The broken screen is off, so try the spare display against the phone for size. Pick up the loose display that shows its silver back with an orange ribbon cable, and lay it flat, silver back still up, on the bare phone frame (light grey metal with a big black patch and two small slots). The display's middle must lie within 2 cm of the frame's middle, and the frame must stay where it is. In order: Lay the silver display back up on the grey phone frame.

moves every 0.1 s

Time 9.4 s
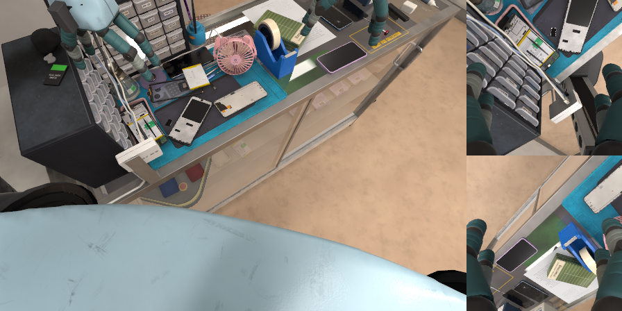C567 R554576350505600501402504518112t519434631i519566631m481566631r481434631e592546287 L446580330497600496598502479112t519566631i519434631m481434631r481566631e391556290

R501500498 L501499499
Le498495499
Le496486497
Le494481493
Re499500500 L500499498e495479493
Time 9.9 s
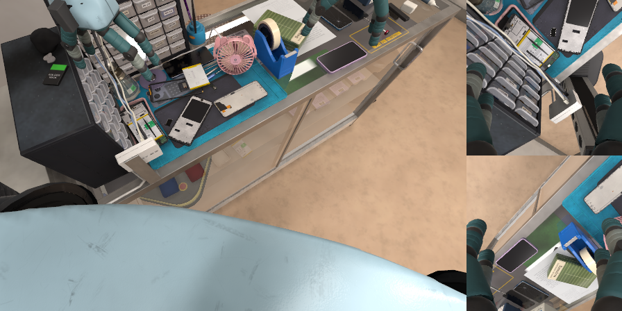C567 R554575350505600501402505518112t519434631i519566631m481566631r481434631e592546287 L446580330497600496598503479112t519566631i519434631m481434631r481566631e390553289

R500499499 Le496478492
Le497478493
Le497480493
Le498482494
Le499481494
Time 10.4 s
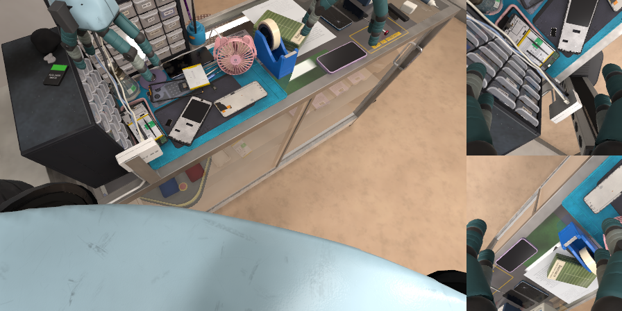C567 R554576350505600501402505518112t519434631i519566631m481566631r481434631e592546287 L446580330497600496598502479112t519566631i519434631m481434631r481566631e388544286

Le500482495
Le500483495
Le500481494
Le501480494
hold
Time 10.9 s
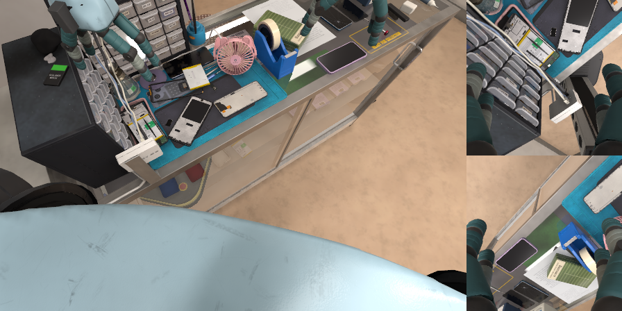C567 R554576350505600501402505518112t519434631i519566631m481566631r481434631e592546287 L446580330497600496598502479112t519566631i519434631m481434631r481566631e388537283

hold
hold
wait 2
L504500500t500498501i500502501m500502501r500498501
L508500501500502500500t500494502i500510503m500510503r500490503
L514501503500503500500t500497501i500505502m500505502r500495502
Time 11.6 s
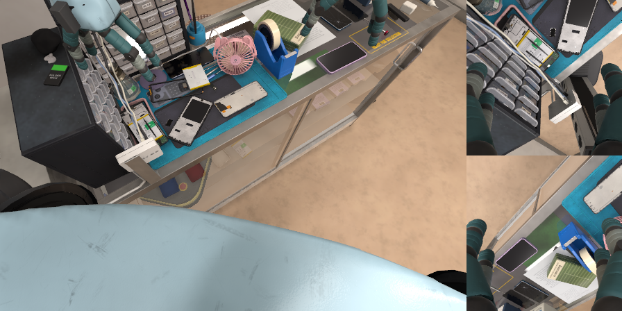C567 R554576350505600501402505518112t519434631i519566631m481566631r481434631e592546287 L447580331497600496598502478111t519564632i519436632m481436632r481564632e388535283

L519501506501505500500t500490503i500517504m500517504r500483504e513486513
L526502509501507500500t500498499i500500498m500500498r500500498e518482517
L531502512501509500500t500500498
L536504514500510500500t500502498i500495497m500495497r500505497
L539506515500511500500t500498499i500500498m500500498r500500498
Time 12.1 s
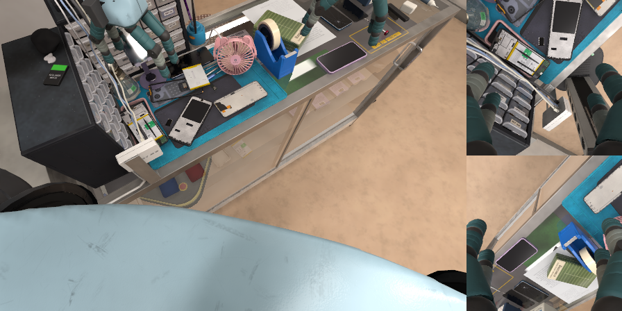C567 R554576350505600501402505518112t519434631i519566631m481566631r481434631e592546287 L457581336496600497595503469102t519560632i519441632m481441632r481559632e396528291

L544510516500513499500t500499500i500502500m500502500r500498500
L547512517501514499500t500490501i500515502m500515502r500485502
L549513518501515499500t500498500i500503501m500503501r500497501
L548514518501516499500t500490501i500515501m500515501r500485501e544495527
L548515518501516499500t500499499i500498498m500498498r500501498
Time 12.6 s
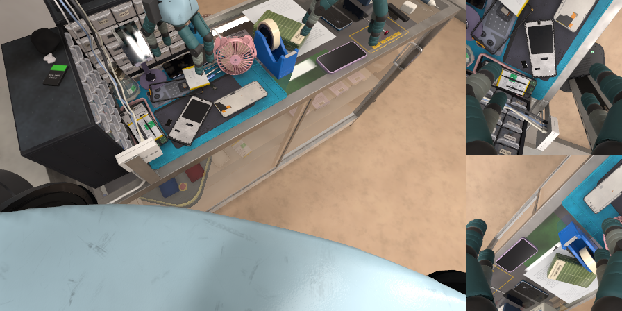C567 R554576350505600501402505518112t519434631i519566631m481566631r481434631e592546287 L476586344495600497587503451086t519553632i519450633m481450633r481550633e412524303

L548517517501517499500t500493500i500509500m500509500r500491500
L545519517501517499500t500503499i500496499m500496499r500504499
L541523516501517499500t500503499i500495499m500495499r500505499
L536526515501516499500
L533528514501516499500
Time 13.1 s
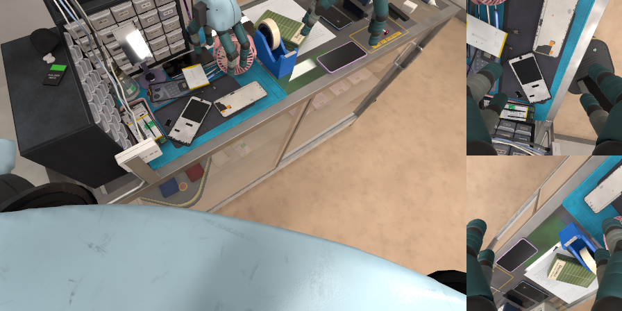C567 R554575350505600501402505518112t519434631i519566631m481566631r481434631e591546287 L495595352494600498573503431086t519552631i519449632m481449632r481550632e429527312

L528530512501516499500
L523531510501515499500
L518531508501514499500e523517508
L514531505501512499500e519515506
L510530503
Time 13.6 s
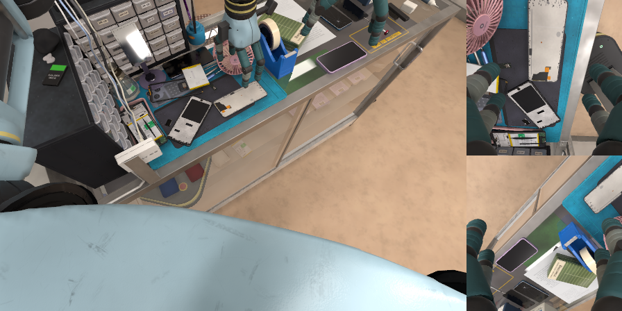C567 R554575350505600501402505518112t519434631i519566631m481566631r481434631e591546286 L505607356495600499557502418088t519553631i519448631m481448631r481552631e440534316

L507528502
L504525501
L502522500
L500518499
L500512498
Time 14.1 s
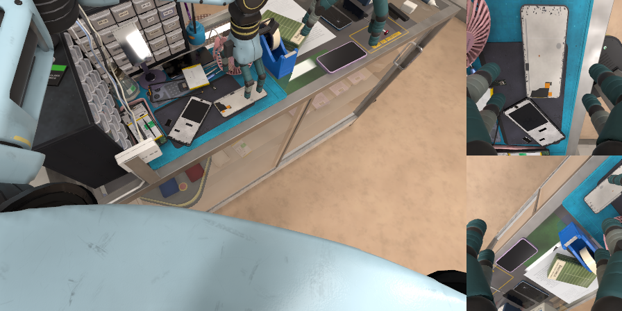C567 R554576350505600501402504518112t519434631i519566631m481566631r481434631e591546286 L508618357495600500554502416088t519553631i519448631m481448631r481552631e443539317

hold
L500502498
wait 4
L499499498
hold
hold
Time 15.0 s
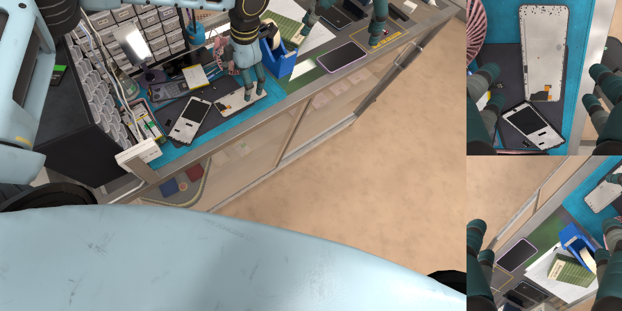C567 R554576350505600501402504518112t519434631i519566631m481566631r481434631e591546287 L508620357495600500554503416088t519553631i519448631m481448631r481552631e443540317

hold
L500501499500501500500t500499500
L500503499t500495501i500507501m500507501r500493501
L500508499t500498500i500502500m500502500r500498500
L500512499t500494501i500508501m500508501r500492501
L499516499t500500499i500499499m500499499r500501499
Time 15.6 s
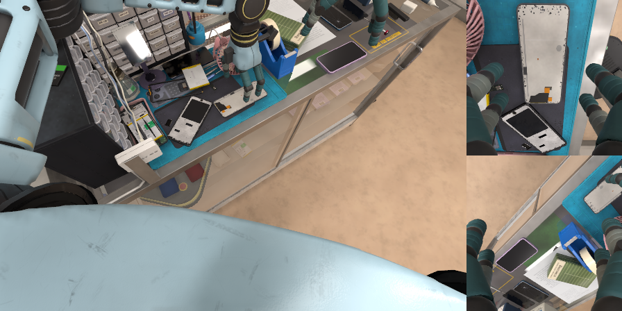C567 R554576350505600501402504518112t519434631i519566631m481566631r481434631e591546287 L508622357495600500554502416081t519549631i519452632m481452632r481548632e444541318

L499518499
L498520499
L499520499t500501500r500502500
L499519499
L500517499e508507501
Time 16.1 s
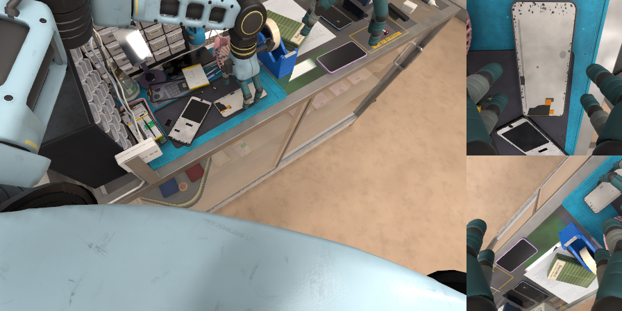C567 R554576350505600501402504518112t519434631i519566631m481566631r481434631e591546287 L507630357495600500554502416083t519550631i519450631m481450631r481550631e445546318

L500514499e505506500
L500510499
hold
hold
hold
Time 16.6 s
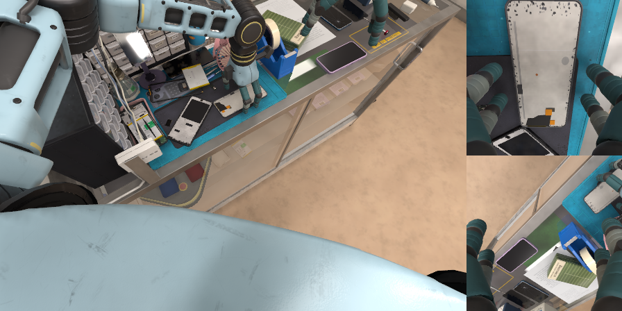C567 R554576350505600501402504518112t519434631i519566631m481566631r481434631e591546287 L507634357495600500554502416083t519550631i519450631m481450631r481550631e446547318

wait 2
L500500499
L500501499
L500502499
hold
L500501499
L500501499
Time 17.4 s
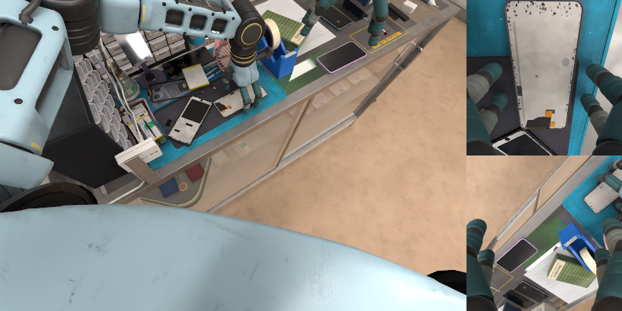C567 R554576350505600501402504518112t519434631i519566631m481566631r481434631e591546287 L508635357495600500554502416083t519550631i519450631m481450631r481550631e446548318

hold
L499501498
L499501498
hold
L499501499
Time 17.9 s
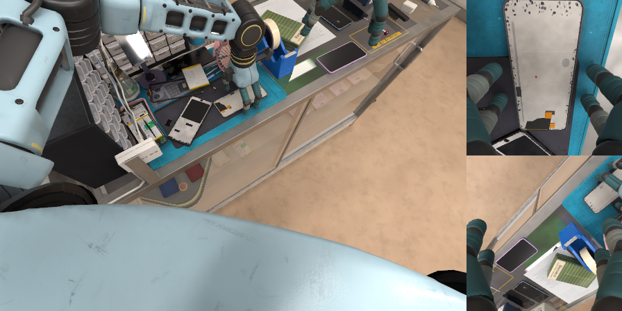C567 R554576350505600501402504518112t519434631i519566631m481566631r481434631e591546287 L508636357495600500554502416083t519550631i519450631m481450631r481550631e446548318

L499501499
L500502500
hold
L500501499
L500501499
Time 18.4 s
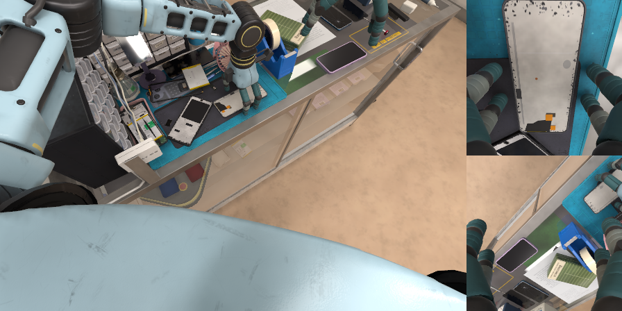C567 R554576350505600501402504518112t519434631i519566631m481566631r481434631e591546287 L508637357495600500554502416083t519550631i519450631m481450631r481550631e446549318

hold
L500501500
L499502500
L500500499
L499499499i500500501m500500501
hold
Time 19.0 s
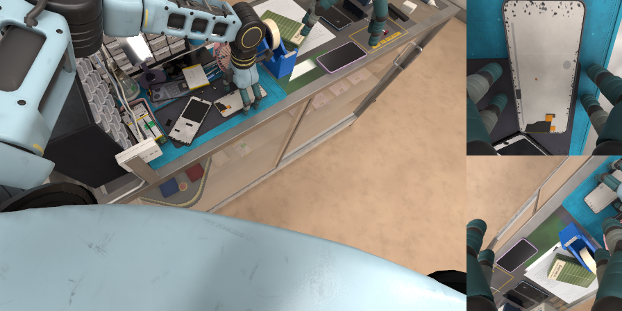C567 R554576350505600501402504518112t519434631i519566631m481566631r481434631e591546287 L508637357495600500554503416083t519550631i519450631m481450631r481550631e447549319

hold
hold
L500500499
Lt500495500i500502500m500502500r500497500
Lt500494501i500503500m500504500r500495500
Lt500494501
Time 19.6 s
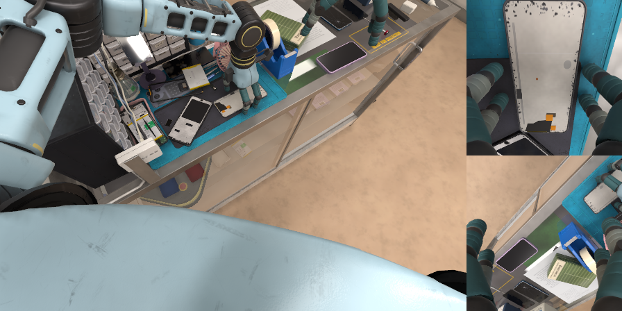C567 R554576350505600501402504518112t519434631i519566631m481566631r481434631e591546287 L508637357495600500554503416077t519545631i519451631m481452631r481547631e446549318

Lt500496500i500504500r500495500
L499500499m500504500r500495500
Li500504500m500504500
Li500504500m500504500r500498500
Li500504500m500505500
Lt500499500i500501500m500501500r500498500
Lt500495500i500507500m500507500r500492500
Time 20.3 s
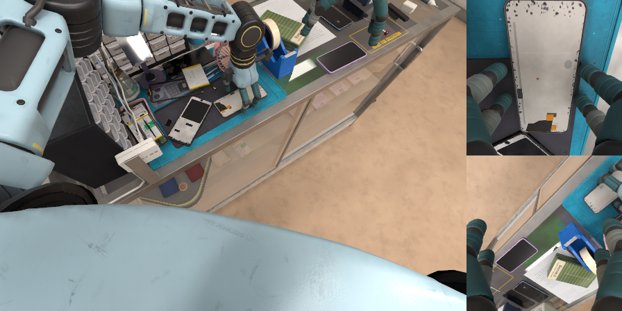C567 R554576350505600501402504518112t519434631i519566631m481566631r481434631e591546287 L507636357495600500554503416070t519542631i519455631m481455631r481542631e446549318

Lt500490499i500513500m500513500r500486499
Lt500487499i500519499m500519499r500481498
Lt500492499i500513499m500513499r500487498
L500501499t500497500i500506500m500507500r500491499
Lt500494500i500509499m500510499r500490499
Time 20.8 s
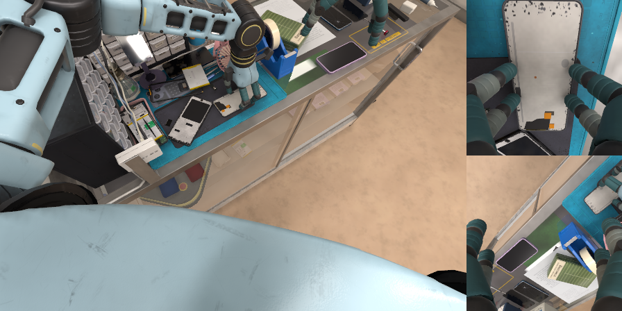C567 R554576350505600501402504518112t519434631i519566631m481566631r481434631e591546287 L508636358495600500554503416049t519532630i519466631m481466631r481530630e446548319

Lt500492500i500509499m500510499r500491499
Lt500492499i500511499m500511499r500490499
Lt500493499i500512498m500512498r500488498
Lt500492499i500513498m500514498r500487498
Lt500491498i500515497m500515497r500486497
L499503499t500490498i500516497m500517497r500484497
hold
L500502499
L500501499
L500500500
L499499500
L499498499
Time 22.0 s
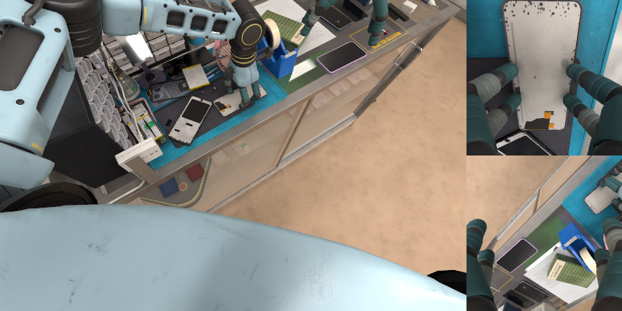C567 R554576350505600501402504518112t519434631i519566631m481566631r481434631e591546287 L508636357495600500554502416047t519529631i519466631m481466631r481529631e446548318

L499497499
L500495498
L500495498
L500495497
hold
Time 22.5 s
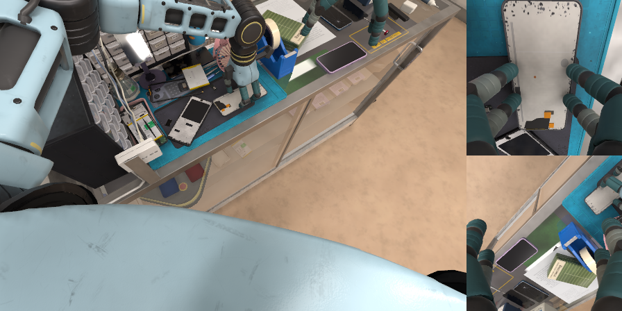C567 R554576350505600501402504518112t519434631i519566631m481566631r481434631e591546287 L508634357495600500554503416047t519529631i519466631m481466631r481529631e446548318

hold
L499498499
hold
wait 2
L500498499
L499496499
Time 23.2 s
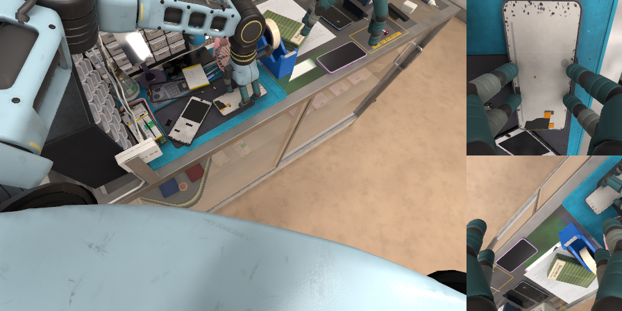C567 R554576350505600501402504518112t519434631i519566631m481566631r481434631e591546287 L507634357495600500554502416047t519529631i519466631m481466631r481529631e445547318

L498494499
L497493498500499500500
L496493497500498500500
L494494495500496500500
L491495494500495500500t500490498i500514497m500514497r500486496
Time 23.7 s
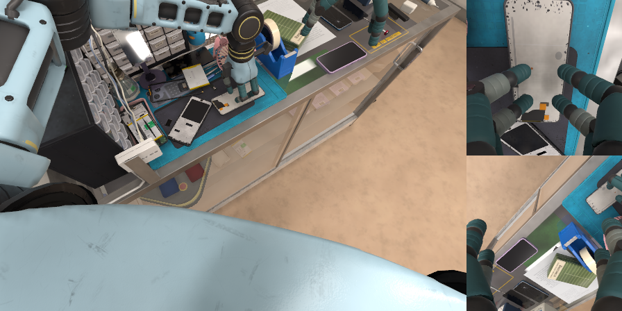C567 R554576350505600501402504518112t519434631i519566631m481566631r481434631e591546287 L506631356495600500556503417023t519520629i519481628m481481628r481515628e444546318

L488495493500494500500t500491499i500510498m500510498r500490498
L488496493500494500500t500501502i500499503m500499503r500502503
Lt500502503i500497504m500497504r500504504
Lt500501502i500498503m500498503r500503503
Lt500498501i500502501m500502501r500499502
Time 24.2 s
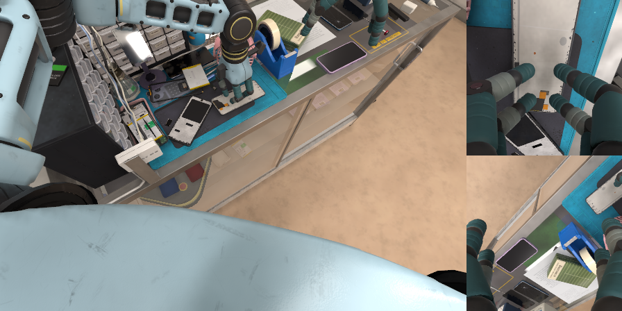C567 R554576350505600501402504518112t519434631i519566631m481566631r481434631e592546287 L503630354495600500561503421017t519516631i519483631m481484631r481513630e440544318

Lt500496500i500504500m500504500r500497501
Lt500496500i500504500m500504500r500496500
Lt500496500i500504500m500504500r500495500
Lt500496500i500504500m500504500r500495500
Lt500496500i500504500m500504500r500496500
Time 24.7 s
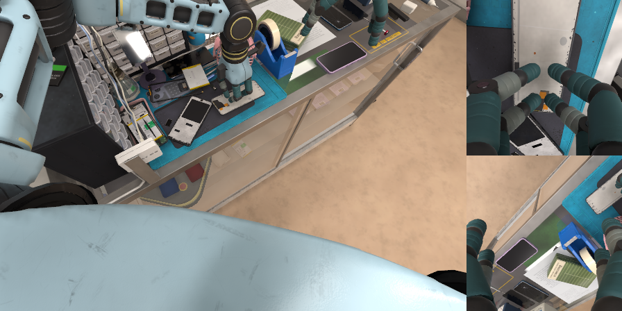C567 R554576350505600501402504518112t519434631i519566631m481566631r481434631e591546287 L502630354495600499561502421005t519510631i519489631m481490631r481507631e440544318

Lt500496500i500504500m500504500r500496500
Lt500505500i500495500m500495500r500507500
L500499499t500519500i500482500m500482500r500521500
Lt500529500i500471500m500470500r500532500
L499499499t500532500i500467500m500467500r500535500
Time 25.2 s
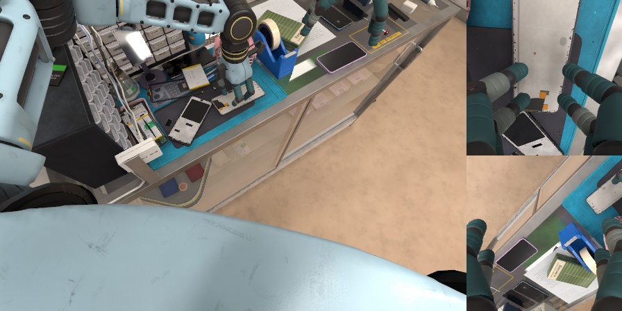C567 R554576350505600501402504518112t519434631i519566631m481566631r481434631e591546287 L502630354495600499561502421044t519531631i519471631m481471632r481528632e440544318

L498499499500501500500
L498500499
L498500499
L498501499500501500500i500498500
L498501499
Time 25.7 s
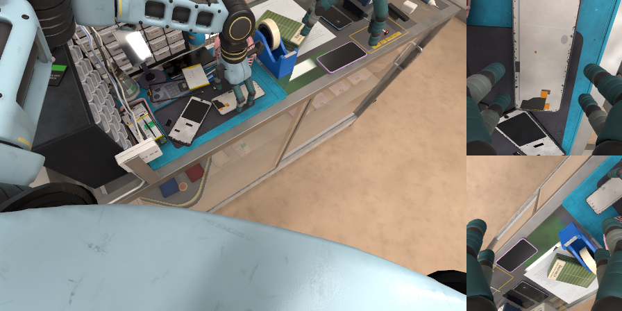C567 R554576350505600501402504518112t519434631i519566631m481566631r481434631e591546287 L502630354495600499560502420078t519547631i519453631m481453631r481547631e439544318

L498501499500502500500
L498501499
L498501499500502500500
L498501499500502500500
L498501498500502500500
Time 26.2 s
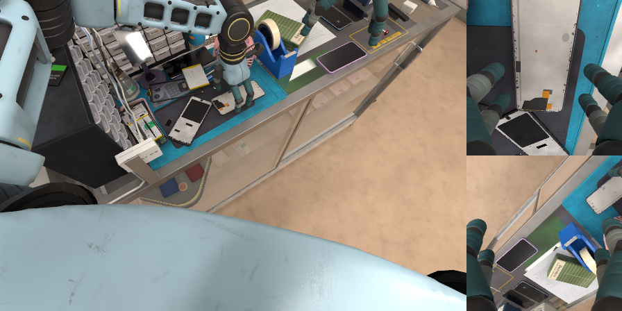C567 R554576350505600501402504518112t519434631i519566631m481566631r481434631e591546287 L501631354495600499558502418078t519547631i519452631m481453631r481547631e439545318

L498501498500502500500
L498501499
L498501499500502500500
L497501499
L497501498500502500500
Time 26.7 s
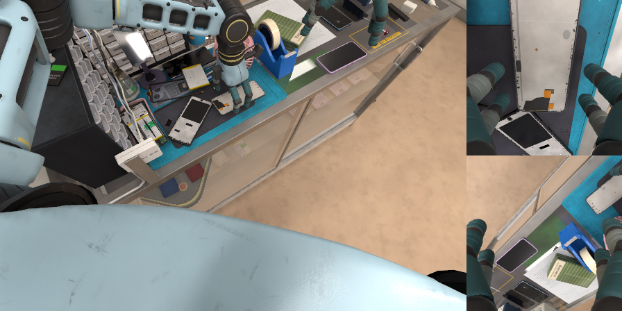C567 R554576350505600501402504518112t519434631i519566631m481566631r481434631e591546287 L500632354495600499556502417078t519547631i519452631m481453631r481547631e438545318

L496501497
hold
L498500498500501500500
hold
hold
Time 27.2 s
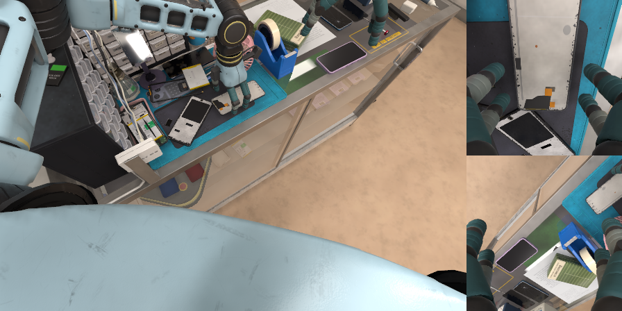C567 R554576350505600501402504518112t519434631i519566631m481566631r481434631e592546287 L500632354495600499554502416078t519547631i519452631m481453631r481547631e437545318

L500500499
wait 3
L499500499
L499502499501501500500
L499503499
L499504500
L500504500
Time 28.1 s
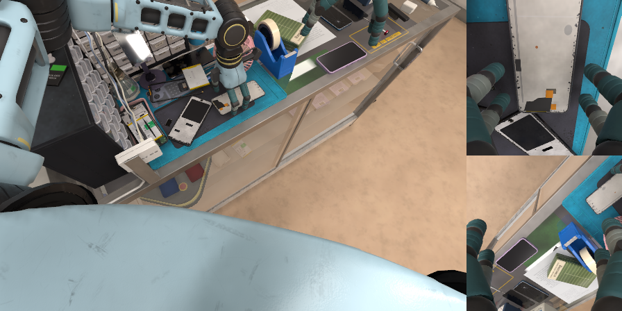C567 R554576350505600501402504518112t519434631i519566631m481566631r481434631e592546287 L500633354495600500553503416078t519547631i519452631m481453631r481547631e437546318

L500504500
L500504499
L500503498
L500503498
L500502498
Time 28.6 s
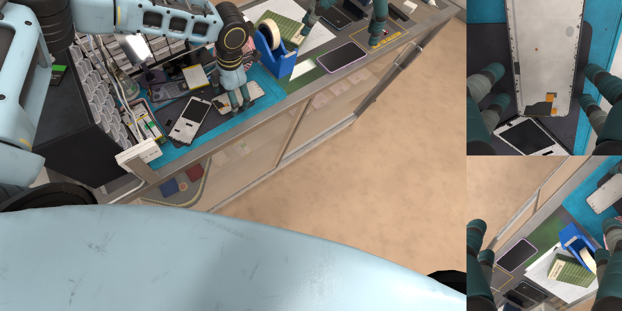C567 R554576350505600501402504518112t519434631i519566631m481566631r481434631e591546287 L500635354495600500553503416078t519547631i519452631m481453631r481547631e438547318

L500502499
L500502499
hold
L499501499
L499501499
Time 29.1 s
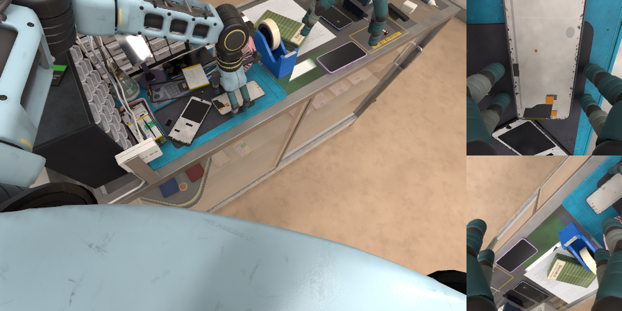C567 R554576350505600501402504518112t519434631i519566631m481566631r481434631e591546287 L500636354495600500553503416078t519547631i519452631m481453631r481547631e438547318

L500501499
L500501499
hold
L501501499
hold
L501502499
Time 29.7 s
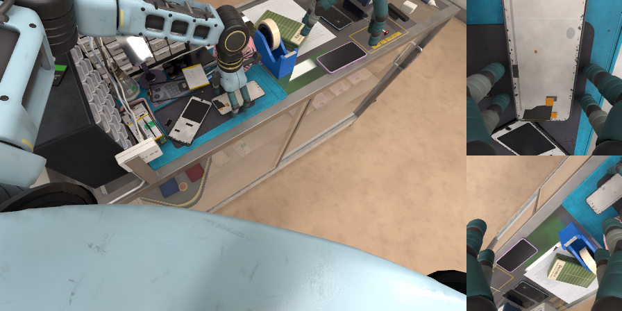C567 R554576350505600501402504518112t519434631i519566631m481566631r481434631e592546287 L500637354495600500554503416079t519547631i519452631m481453631r481547631e438548318

L500503499
L500500499
hold
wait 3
Li500501500
Lt500495500i500505500m500505500r500496500
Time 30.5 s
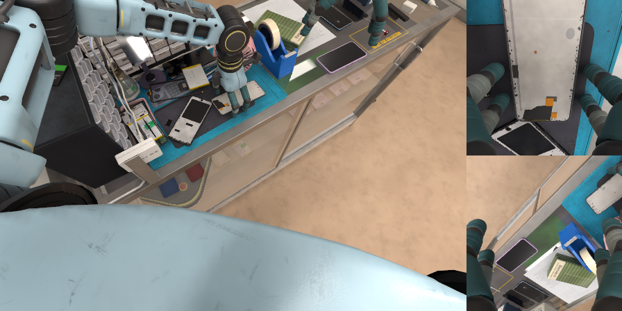C567 R554576350505600501402504518112t519434631i519566631m481566631r481434631e592546287 L500637354495600500553503416079t519547631i519452631m481453631r481547631e438548318

hold
Lt500495500i500505500m500505500r500495500
Lt500495500i500505500m500506500r500495500
Lt500499500i500505500r500495500
Li500505500m500506500r500501500
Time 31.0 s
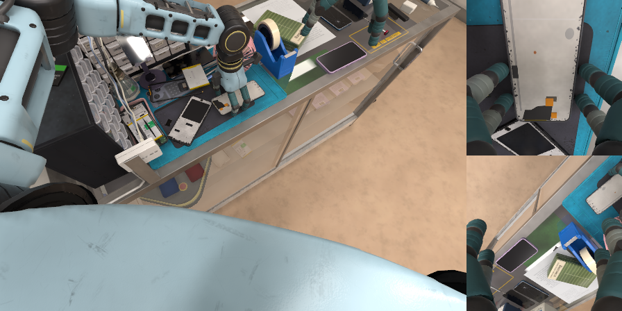C567 R554576350505600501402504518112t519434631i519566631m481566631r481434631e591546287 L500637354495600500553503416069t519542631i519457631m481458631r481543631e438548318

Li500505500m500505500r500501500
Li500505500m500505500
Li500505500m500505500
L500501498i500505500m500505500
Li500505500m500505500
Li500501500m500505500
L500500499t500497500i500504500r500495500
Lt500493500i500510500m500510500r500490500
Lt500492500i500512499m500511499r500488500
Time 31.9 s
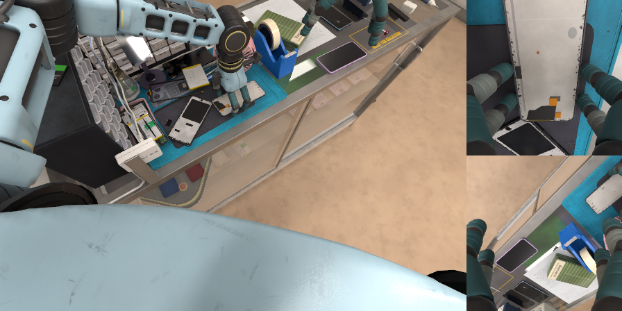C567 R554576350505600501402504518112t519434631i519566631m481566631r481434631e591546287 L500636354495600500553503416065t519543631i519462631m481463631r481544631e438547318

Li500511499
Li500510499
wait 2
L499499499
hold
L499497499
L499495499
L500493498
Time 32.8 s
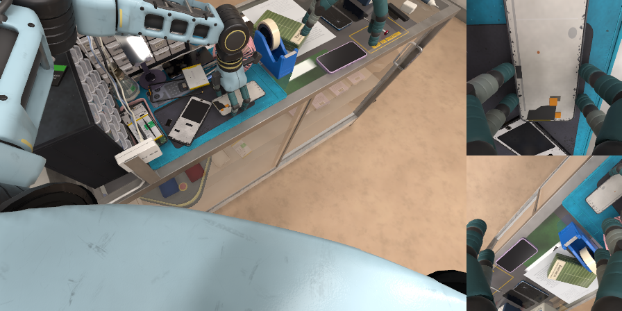C567 R554576350505600501402504518112t519434631i519566631m481566631r481434631e591546287 L500636354495600500553503416063t519542631i519463631m481464631r481543631e438547318

L500492498
L500492498
L500492499t500492500i500510499m500512499r500488499
L500494499t500492499i500510499m500511499r500490499
L500495500t500499500i500500501m500499501r500499500
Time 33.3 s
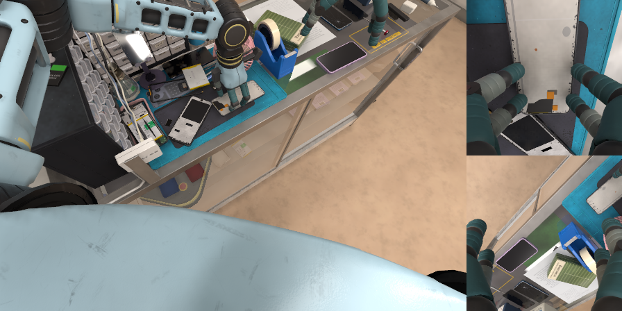C567 R554576350505600501402504518112t519434631i519566631m481566631r481434631e591546287 L500633354495600500553503416042t519533631i519474630m481475630r481531631e437546318

Lt500495500i500503501m500503501r500496500
Lt500496500i500503501m500503501r500496500
Lt500495500
Lt500495500i500505500m500504500r500496500
Lt500496500i500505500m500504500r500496500
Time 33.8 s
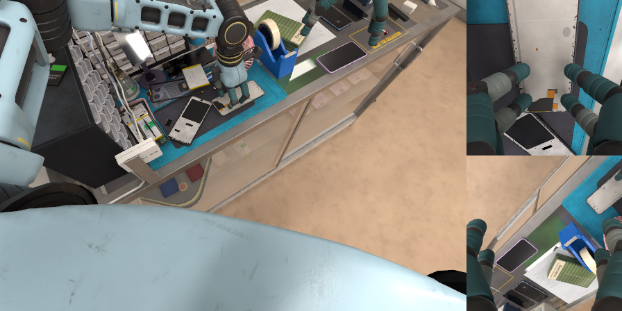C567 R554576350505600501402504518112t519434631i519566631m481566631r481434631e591546287 L500632354495600500553503416033t519527631i519478631m481478631r481527631e437546318

Lt500496500i500505500m500504500r500496500
Lt500496500i500505500m500504500r500496500
Lt500496500i500505500m500504500r500496500
Lt500496500i500505500m500504500r500496500
Lt500512500i500482500m500483500r500512500
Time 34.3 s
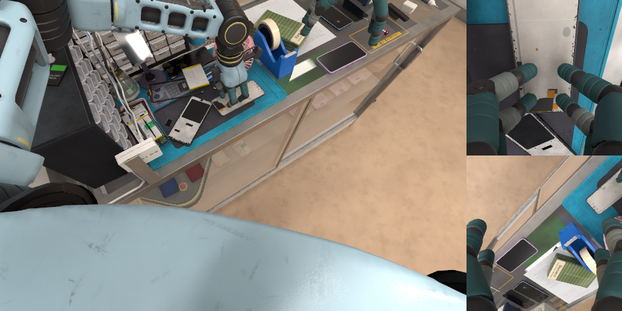C567 R554576350505600501402504518112t519434631i519566631m481566631r481434631e591546287 L500632354495600500553503416018t519520631i519486631m481485631r481520631e437546318

Lt500525500i500469500m500470500r500525500
L499500499t500525500i500470500m500471500r500525500
Lt500515500i500481499
L498500498
L497499497500499500500
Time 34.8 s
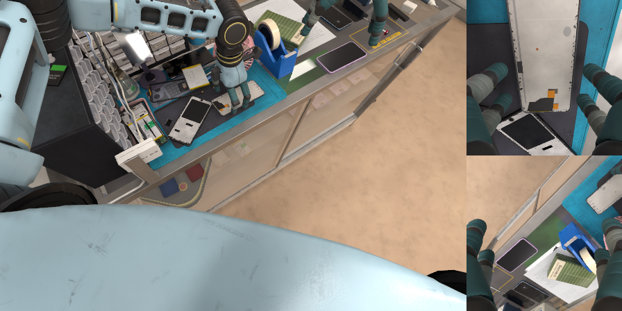C567 R554576350505600501402504518112t519434631i519566631m481566631r481434631e591546287 L500633354495600500553503416075t519546631i519455631m481455631r481546631e437546318

L496499497
L496499497
L497500497500499500500
L497500497
L496500496500499500500
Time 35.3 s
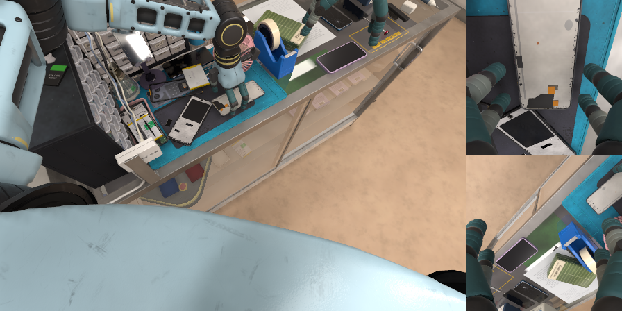C567 R554576350505600501402504518112t519434631i519566631m481566631r481434631e592546287 L499633353495600500555503416077t519547631i519454631m481454631r481546631e435545317

L496500496
L495500496500499500500
L496500497
L496500497500499500500
L497500497
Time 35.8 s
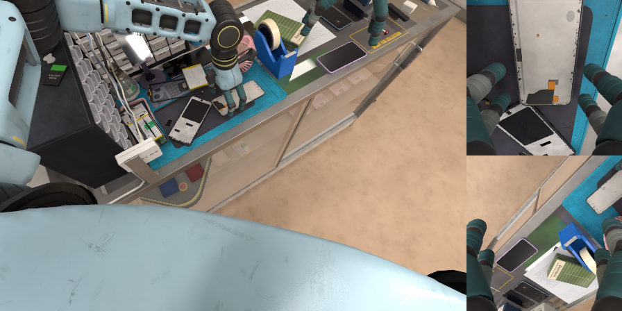C567 R554576350505600501402504518112t519434631i519566631m481566631r481434631e592546287 L497633352495600500556503417077t519547631i519454631m481454631r481546631e434545317

L497500498
L497499498500499500500
hold
L498500498
hold
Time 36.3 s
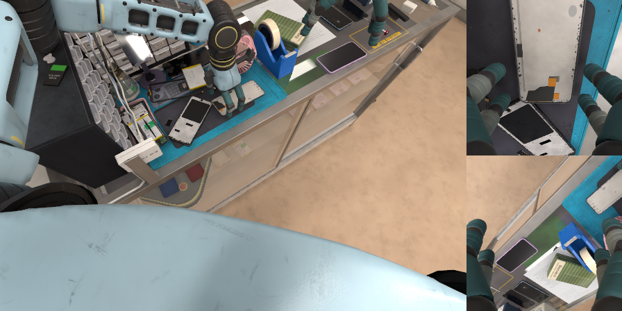C567 R554576350505600501402504518112t519434631i519566631m481566631r481434631e592546287 L496633352495600500556502418077t519547631i519454631m481454631r481546631e433545317

L500502499
L500502499
L500504499
L500504498
L500505498
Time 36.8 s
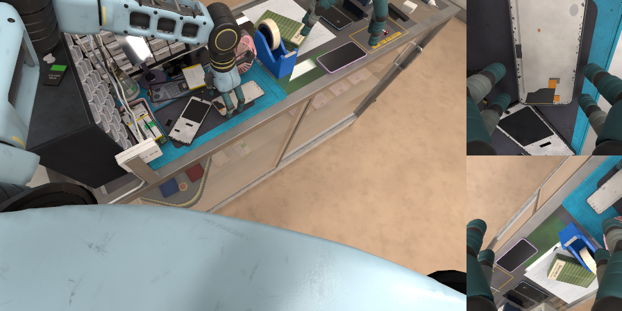C567 R554576350505600501402504518112t519434631i519566631m481566631r481434631e591546287 L496634352495600500556502418077t519547631i519454631m481454631r481546631e433546317

L500504499
L499504499
hold
hold
L500500499
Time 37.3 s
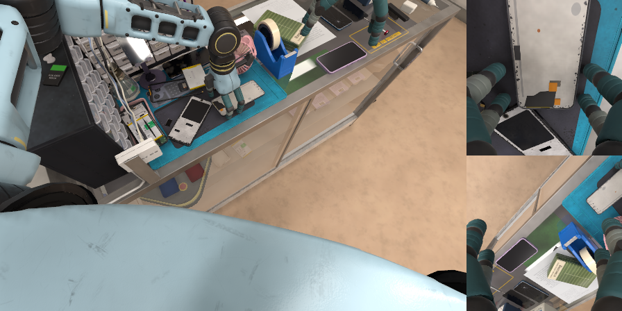C567 R554576350505600501402504518112t519434631i519566631m481566631r481434631e592546287 L496636352495600500557502418077t519547631i519454631m481454631r481546631e433547317

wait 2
L500500498t500496500i500503500m500504500r500496500
L499500497t500495500i500509500m500508500r500491500
Lt500497500i500503500m500503500r500497500
L499499497t500494500i500511500m500510500r500489500
Lt500500499i500498500m500499500r500502500
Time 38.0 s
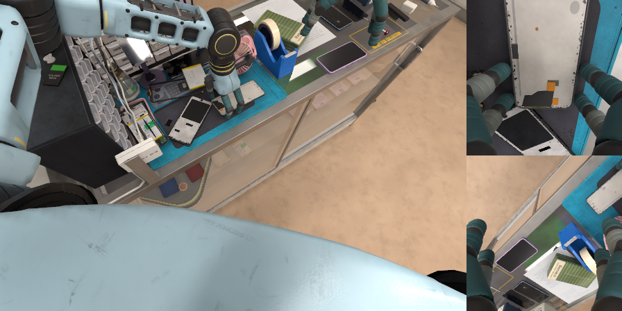C567 R554576350505600501402504518112t519434631i519566631m481566631r481434631e592546287 L495636351495600500556502418066t519542631i519459631m481459631r481541631e433547317

Lt500501500
Lt500502500m500497500
hold
Lm500499500
hold
L500500499
L500501498
L500502498
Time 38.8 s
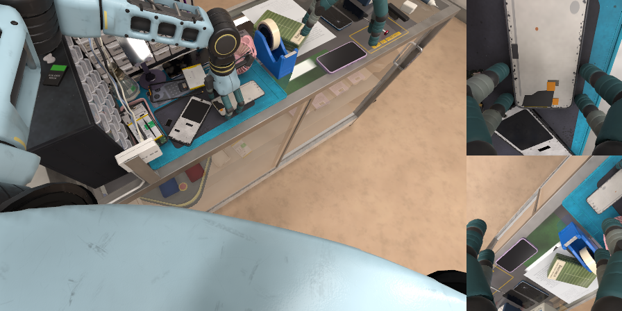C567 R554576350505600501402504518112t519434631i519566631m481566631r481434631e592546287 L495636351495600500556502418070t519543631i519457631m481457631r481543631e433547317

L500503499
L500503499
hold
Lm500501500
hold
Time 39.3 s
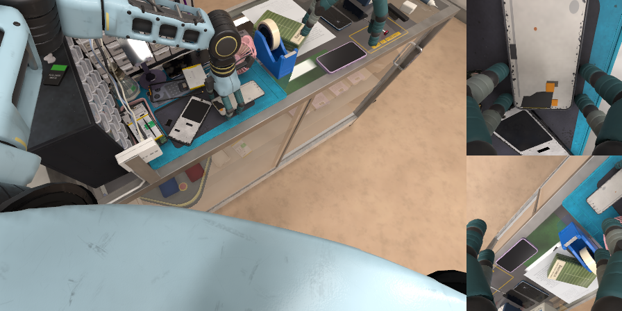C567 R554576350505600501402504518112t519434631i519566631m481566631r481434631e591546287 L496637351495600500557503418070t519543631i519457631m481457631r481543631e433547317

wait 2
L500501499t500497500i500506500m500506500r500494500
Lt500490499i500515499m500515499r500485499
L501501498t500484498i500525497m500525497r500476497
L500502498t500483498i500525496m500525496r500474496
Li500523497m500522497
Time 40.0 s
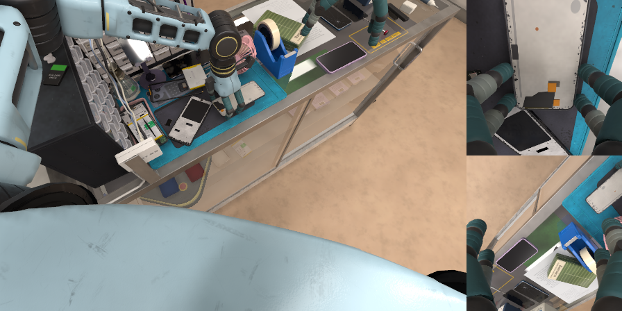C567 R554576350505600501402504518112t519434631i519566631m481566631r481434631e591546287 L496637351495600500556503418062t519540631i519462631m481461631r481540631e433547317

Lt500485499i500522497
Li500521497m500521497r500477497
Lt500486499m500520497
hold
Li500520498m500520498r500478497
L500500499500500500500t500487499m500519498
hold
L499500499r500479497
L499499499499500500500
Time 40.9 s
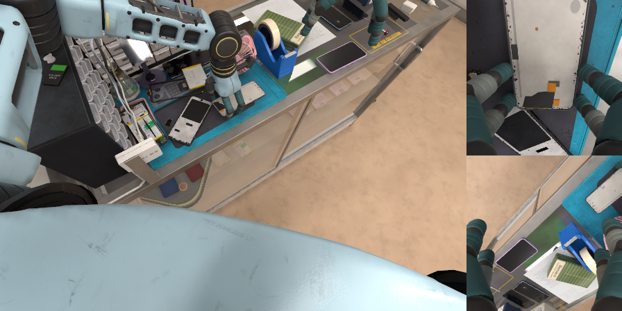C567 R554576350505600501402504518112t519434631i519566631m481566631r481434631e591546287 L496636351495600501556504418062t519540631i519461631m481461631r481540631e433547317

L499497499
L500496499
L500494499
L500494499
L500495499
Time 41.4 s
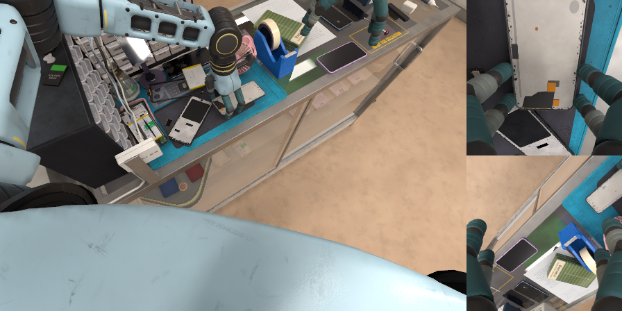C567 R554576350505600501402504518112t519434631i519566631m481566631r481434631e592546286 L496635350495600500556503417062t519540631i519461631m481461631r481540631e433546317

hold
hold
hold
L499498498501500499500
L498496498501500498500
L496495497502500497500
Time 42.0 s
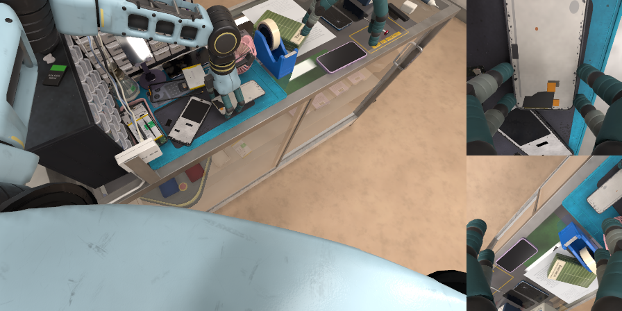C567 R554576350505600501402504518112t519434631i519566631m481566631r481434631e591546286 L496634350496600500557503418062t519540631i519461631m481461631r481540631e432546317

L494495496502500496500
L491495493503500496500
L488496491502499496500
L486497488502498496500
L484499486502496497500
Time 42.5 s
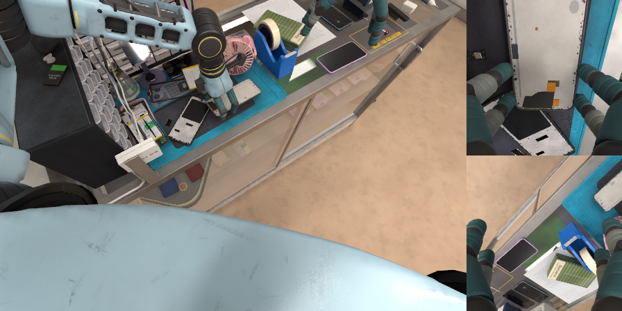C567 R554576350505600501402504518112t519434631i519566631m481566631r481434631e592546287 L492632347501600504558502418062t519540631i519461631m481461631r481540631e424544315

L483499484501494498500
L482499483500491499500
L480499481500489500500
L479499481500487500500e483494491
L479499480500486501500e481494490
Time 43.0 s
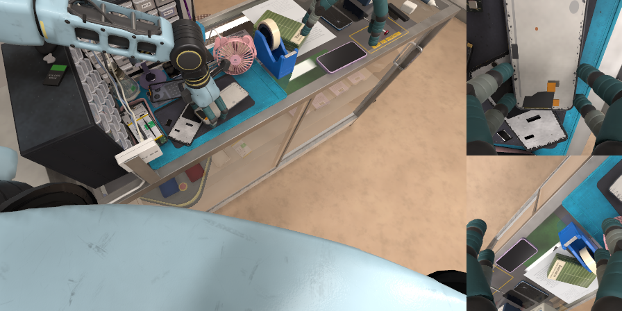C567 R554576350505600501402504518112t519434631i519566631m481566631r481434631e592546287 L483632341502600505569502427062t519540631i519461631m481461631r481540631e415543311

L480500480500486500500
L480500480499485500500
L480501481499485500500e479506488
L480500482499485501500e480509488
L481501484500485501500e481510488
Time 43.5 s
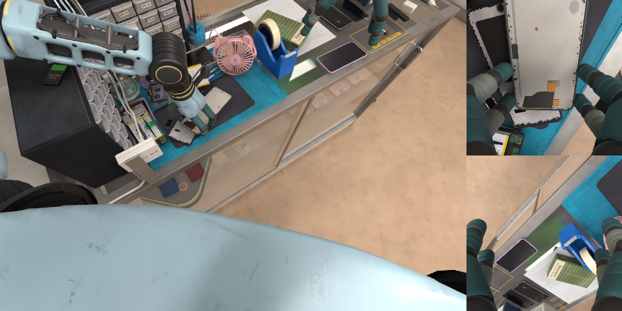C567 R554576350505600501402504518112t519434631i519566631m481566631r481434631e592546287 L474632333501600505583502444062t519540631i519461631m481461631r481540631e407544306

L482501486500486501500
L484501487500487500500
L486501489499489500500
L488501490499491500500
L491501493499493501500e492507494
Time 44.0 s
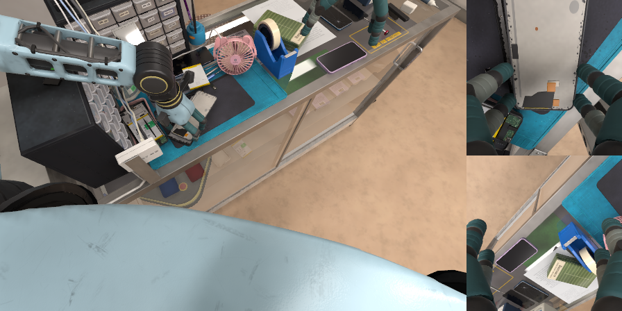C567 R554575350505600501402504518112t519434631i519566631m481566631r481434631e592546287 L467633328500600505591502458062t519540631i519461631m481461631r481540631e400546301

L494501495e495508496
L498501496500497501500e496506498
hold
hold
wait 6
L501500499
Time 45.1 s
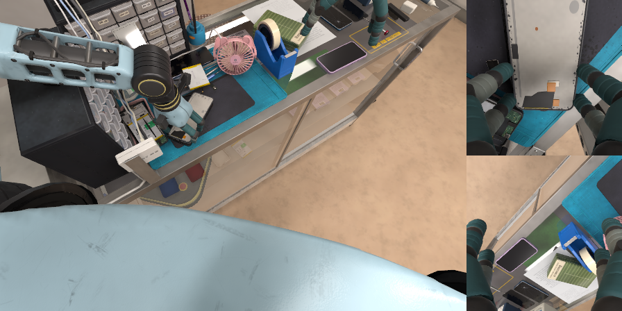C567 R554576350505600501402505518112t519434631i519566631m481566631r481434631e592546287 L466634327499600504592502462062t519540631i519461631m481461631r481540631e398548299

L501501499
L501502499
L500503499
L500503499
L500503499
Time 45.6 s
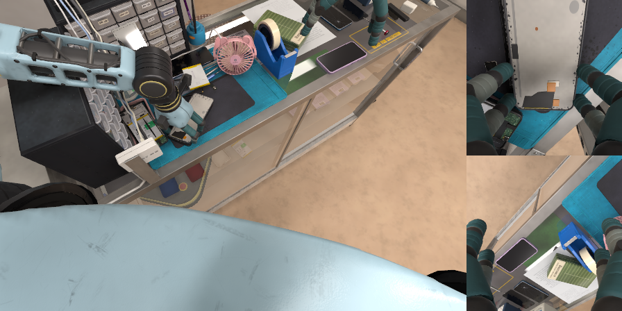C567 R554576350505600501402505518112t519434631i519566631m481566631r481434631e592546287 L466635327499600504592503462062t519540631i519461631m481461631r481540631e399549300

hold
L500502499
L500499499
hold
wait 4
Lt500493500i500512499m500512499r500488499
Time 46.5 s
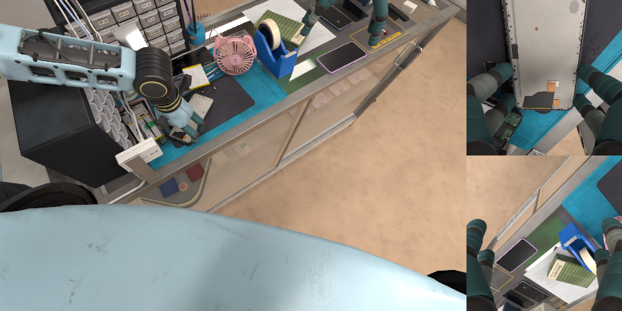C567 R554576350505600501402505518112t519434631i519566631m481566631r481434631e592546287 L466635327499600504592503462062t519540631i519461631m481461631r481540631e399549300

L500500499t500499500i500502500m500502500r500498500
Lt500502500i500498500m500498500r500502500
Lt500504500i500496500m500496500r500504500
L500500498t500504500i500496500m500495500r500504500
hold
hold
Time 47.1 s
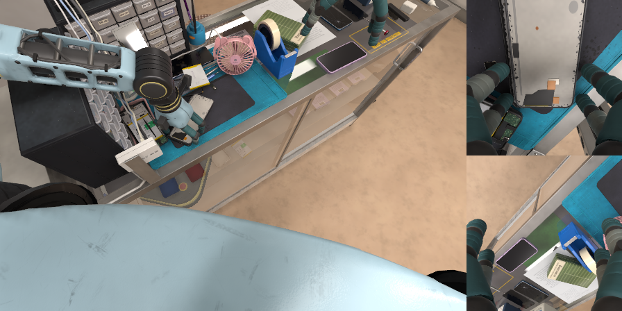C567 R554576350505600501402505518112t519434631i519566631m481566631r481434631e592546287 L466635327499600504592503462072t519545631i519457631m481456631r481545631e399549300

hold
Li500499500
hold
Li500499500
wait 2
L500497500
L500495500499500500500
L500490499
L500486499
L500479499
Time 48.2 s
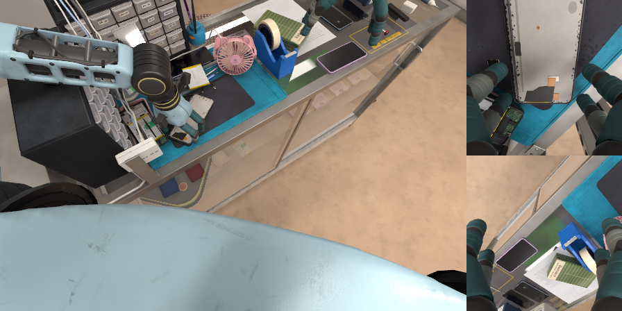C567 R554576350505600501402505518112t519434631i519566631m481566631r481434631e592546287 L466633327499600504592502462073t519545631i519456631m481455631r481545631e398548299

L500474500499500500500t500502500i500497500m500498500r500502500
L500470501
L500468503499500501500t500504500i500495500m500495500r500505500
L501467503499500501500r500504500
L502466504498500501500t500505500i500495500m500494500r500505500
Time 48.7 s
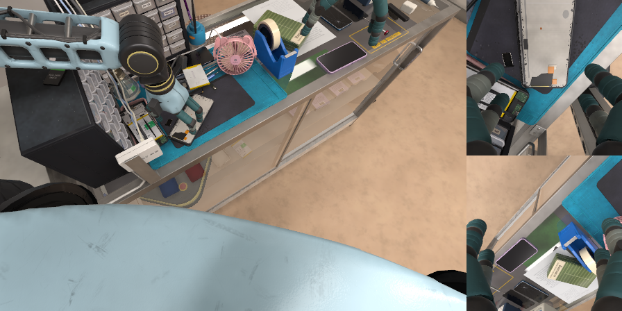C567 R554576350505600501402505518112t519434631i519566631m481566631r481434631e592546287 L466621328499600503592502462081t519549631i519452631m481452631r481549631e396545297

L501465504498500501500t500504500i500496500r500504500e503485500
L501464506t500505500i500495500m500495500r500505500e502487500
L501465506498500501500t500504500i500495500m500496500r500505500e504486501
L502466506t500505500i500494500m500495500r500506500
L502468506498500501500t500504500m500495500
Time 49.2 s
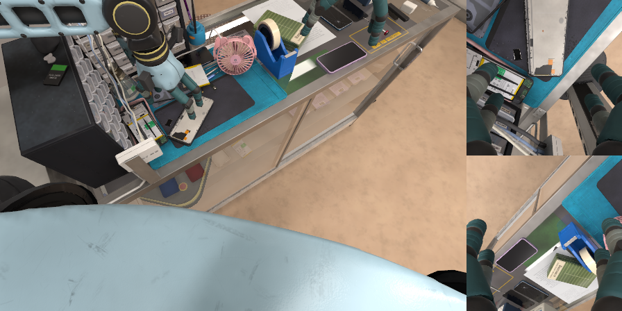C567 R554576350505600501402505518112t519434631i519566631m481566631r481434631e592546287 L466606331498600500592502462094t519555631i519445632m481445631r481555631e397540297

L502468507t500505500i500495500m500494500r500505500
L502470508499500501500t500504500i500496500m500495500r500504500
L502472509499500501500t500505500i500495500m500495500r500505500
L501476509499500501500t500504500i500495500m500496500r500505500
L501480509499500501500t500505500i500495500m500495500r500505500
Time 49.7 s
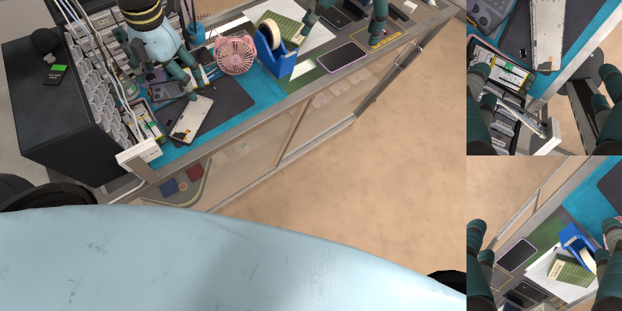C567 R554575350505600501402505518112t519434631i519566631m481566631r481434631e592546287 L466594334497600498592502462110t519563631i519437631m481437631r481563631e399536297

L501484508t500503500m500497500
L501486507499500501500
L501489505
L500493503
L500496501
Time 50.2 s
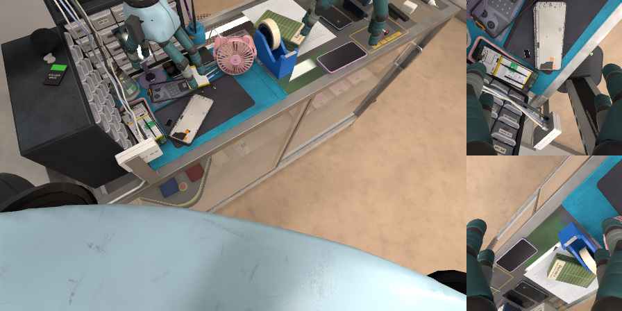C567 R554575350505600501402505518112t519434631i519566631m481566631r481434631e592546287 L467589337496600497592502462112t519566631i519434631m481434631r481566631e401534299

hold
hold
hold
hold
hold
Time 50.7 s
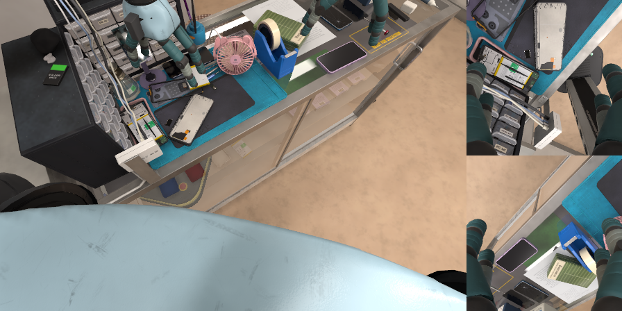C567 R554575350505600501402505518112t519434631i519566631m481566631r481434631e592546287 L466589338496600497592502462112t519566631i519434631m481434631r481566631e401534299

hold
hold
hold
hold
hold
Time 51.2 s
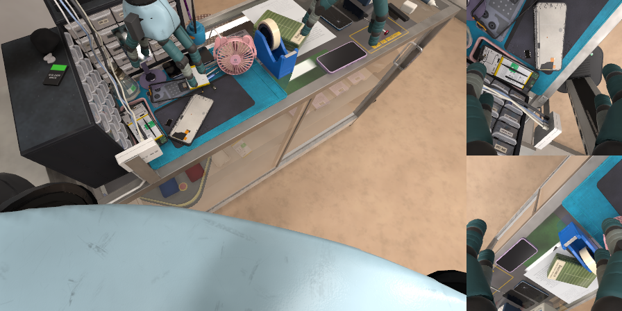C567 R554575350505600501402505518112t519434631i519566631m481566631r481434631e592546287 L466589337496600497592502462112t519566631i519434631m481434631r481566631e401534299

done
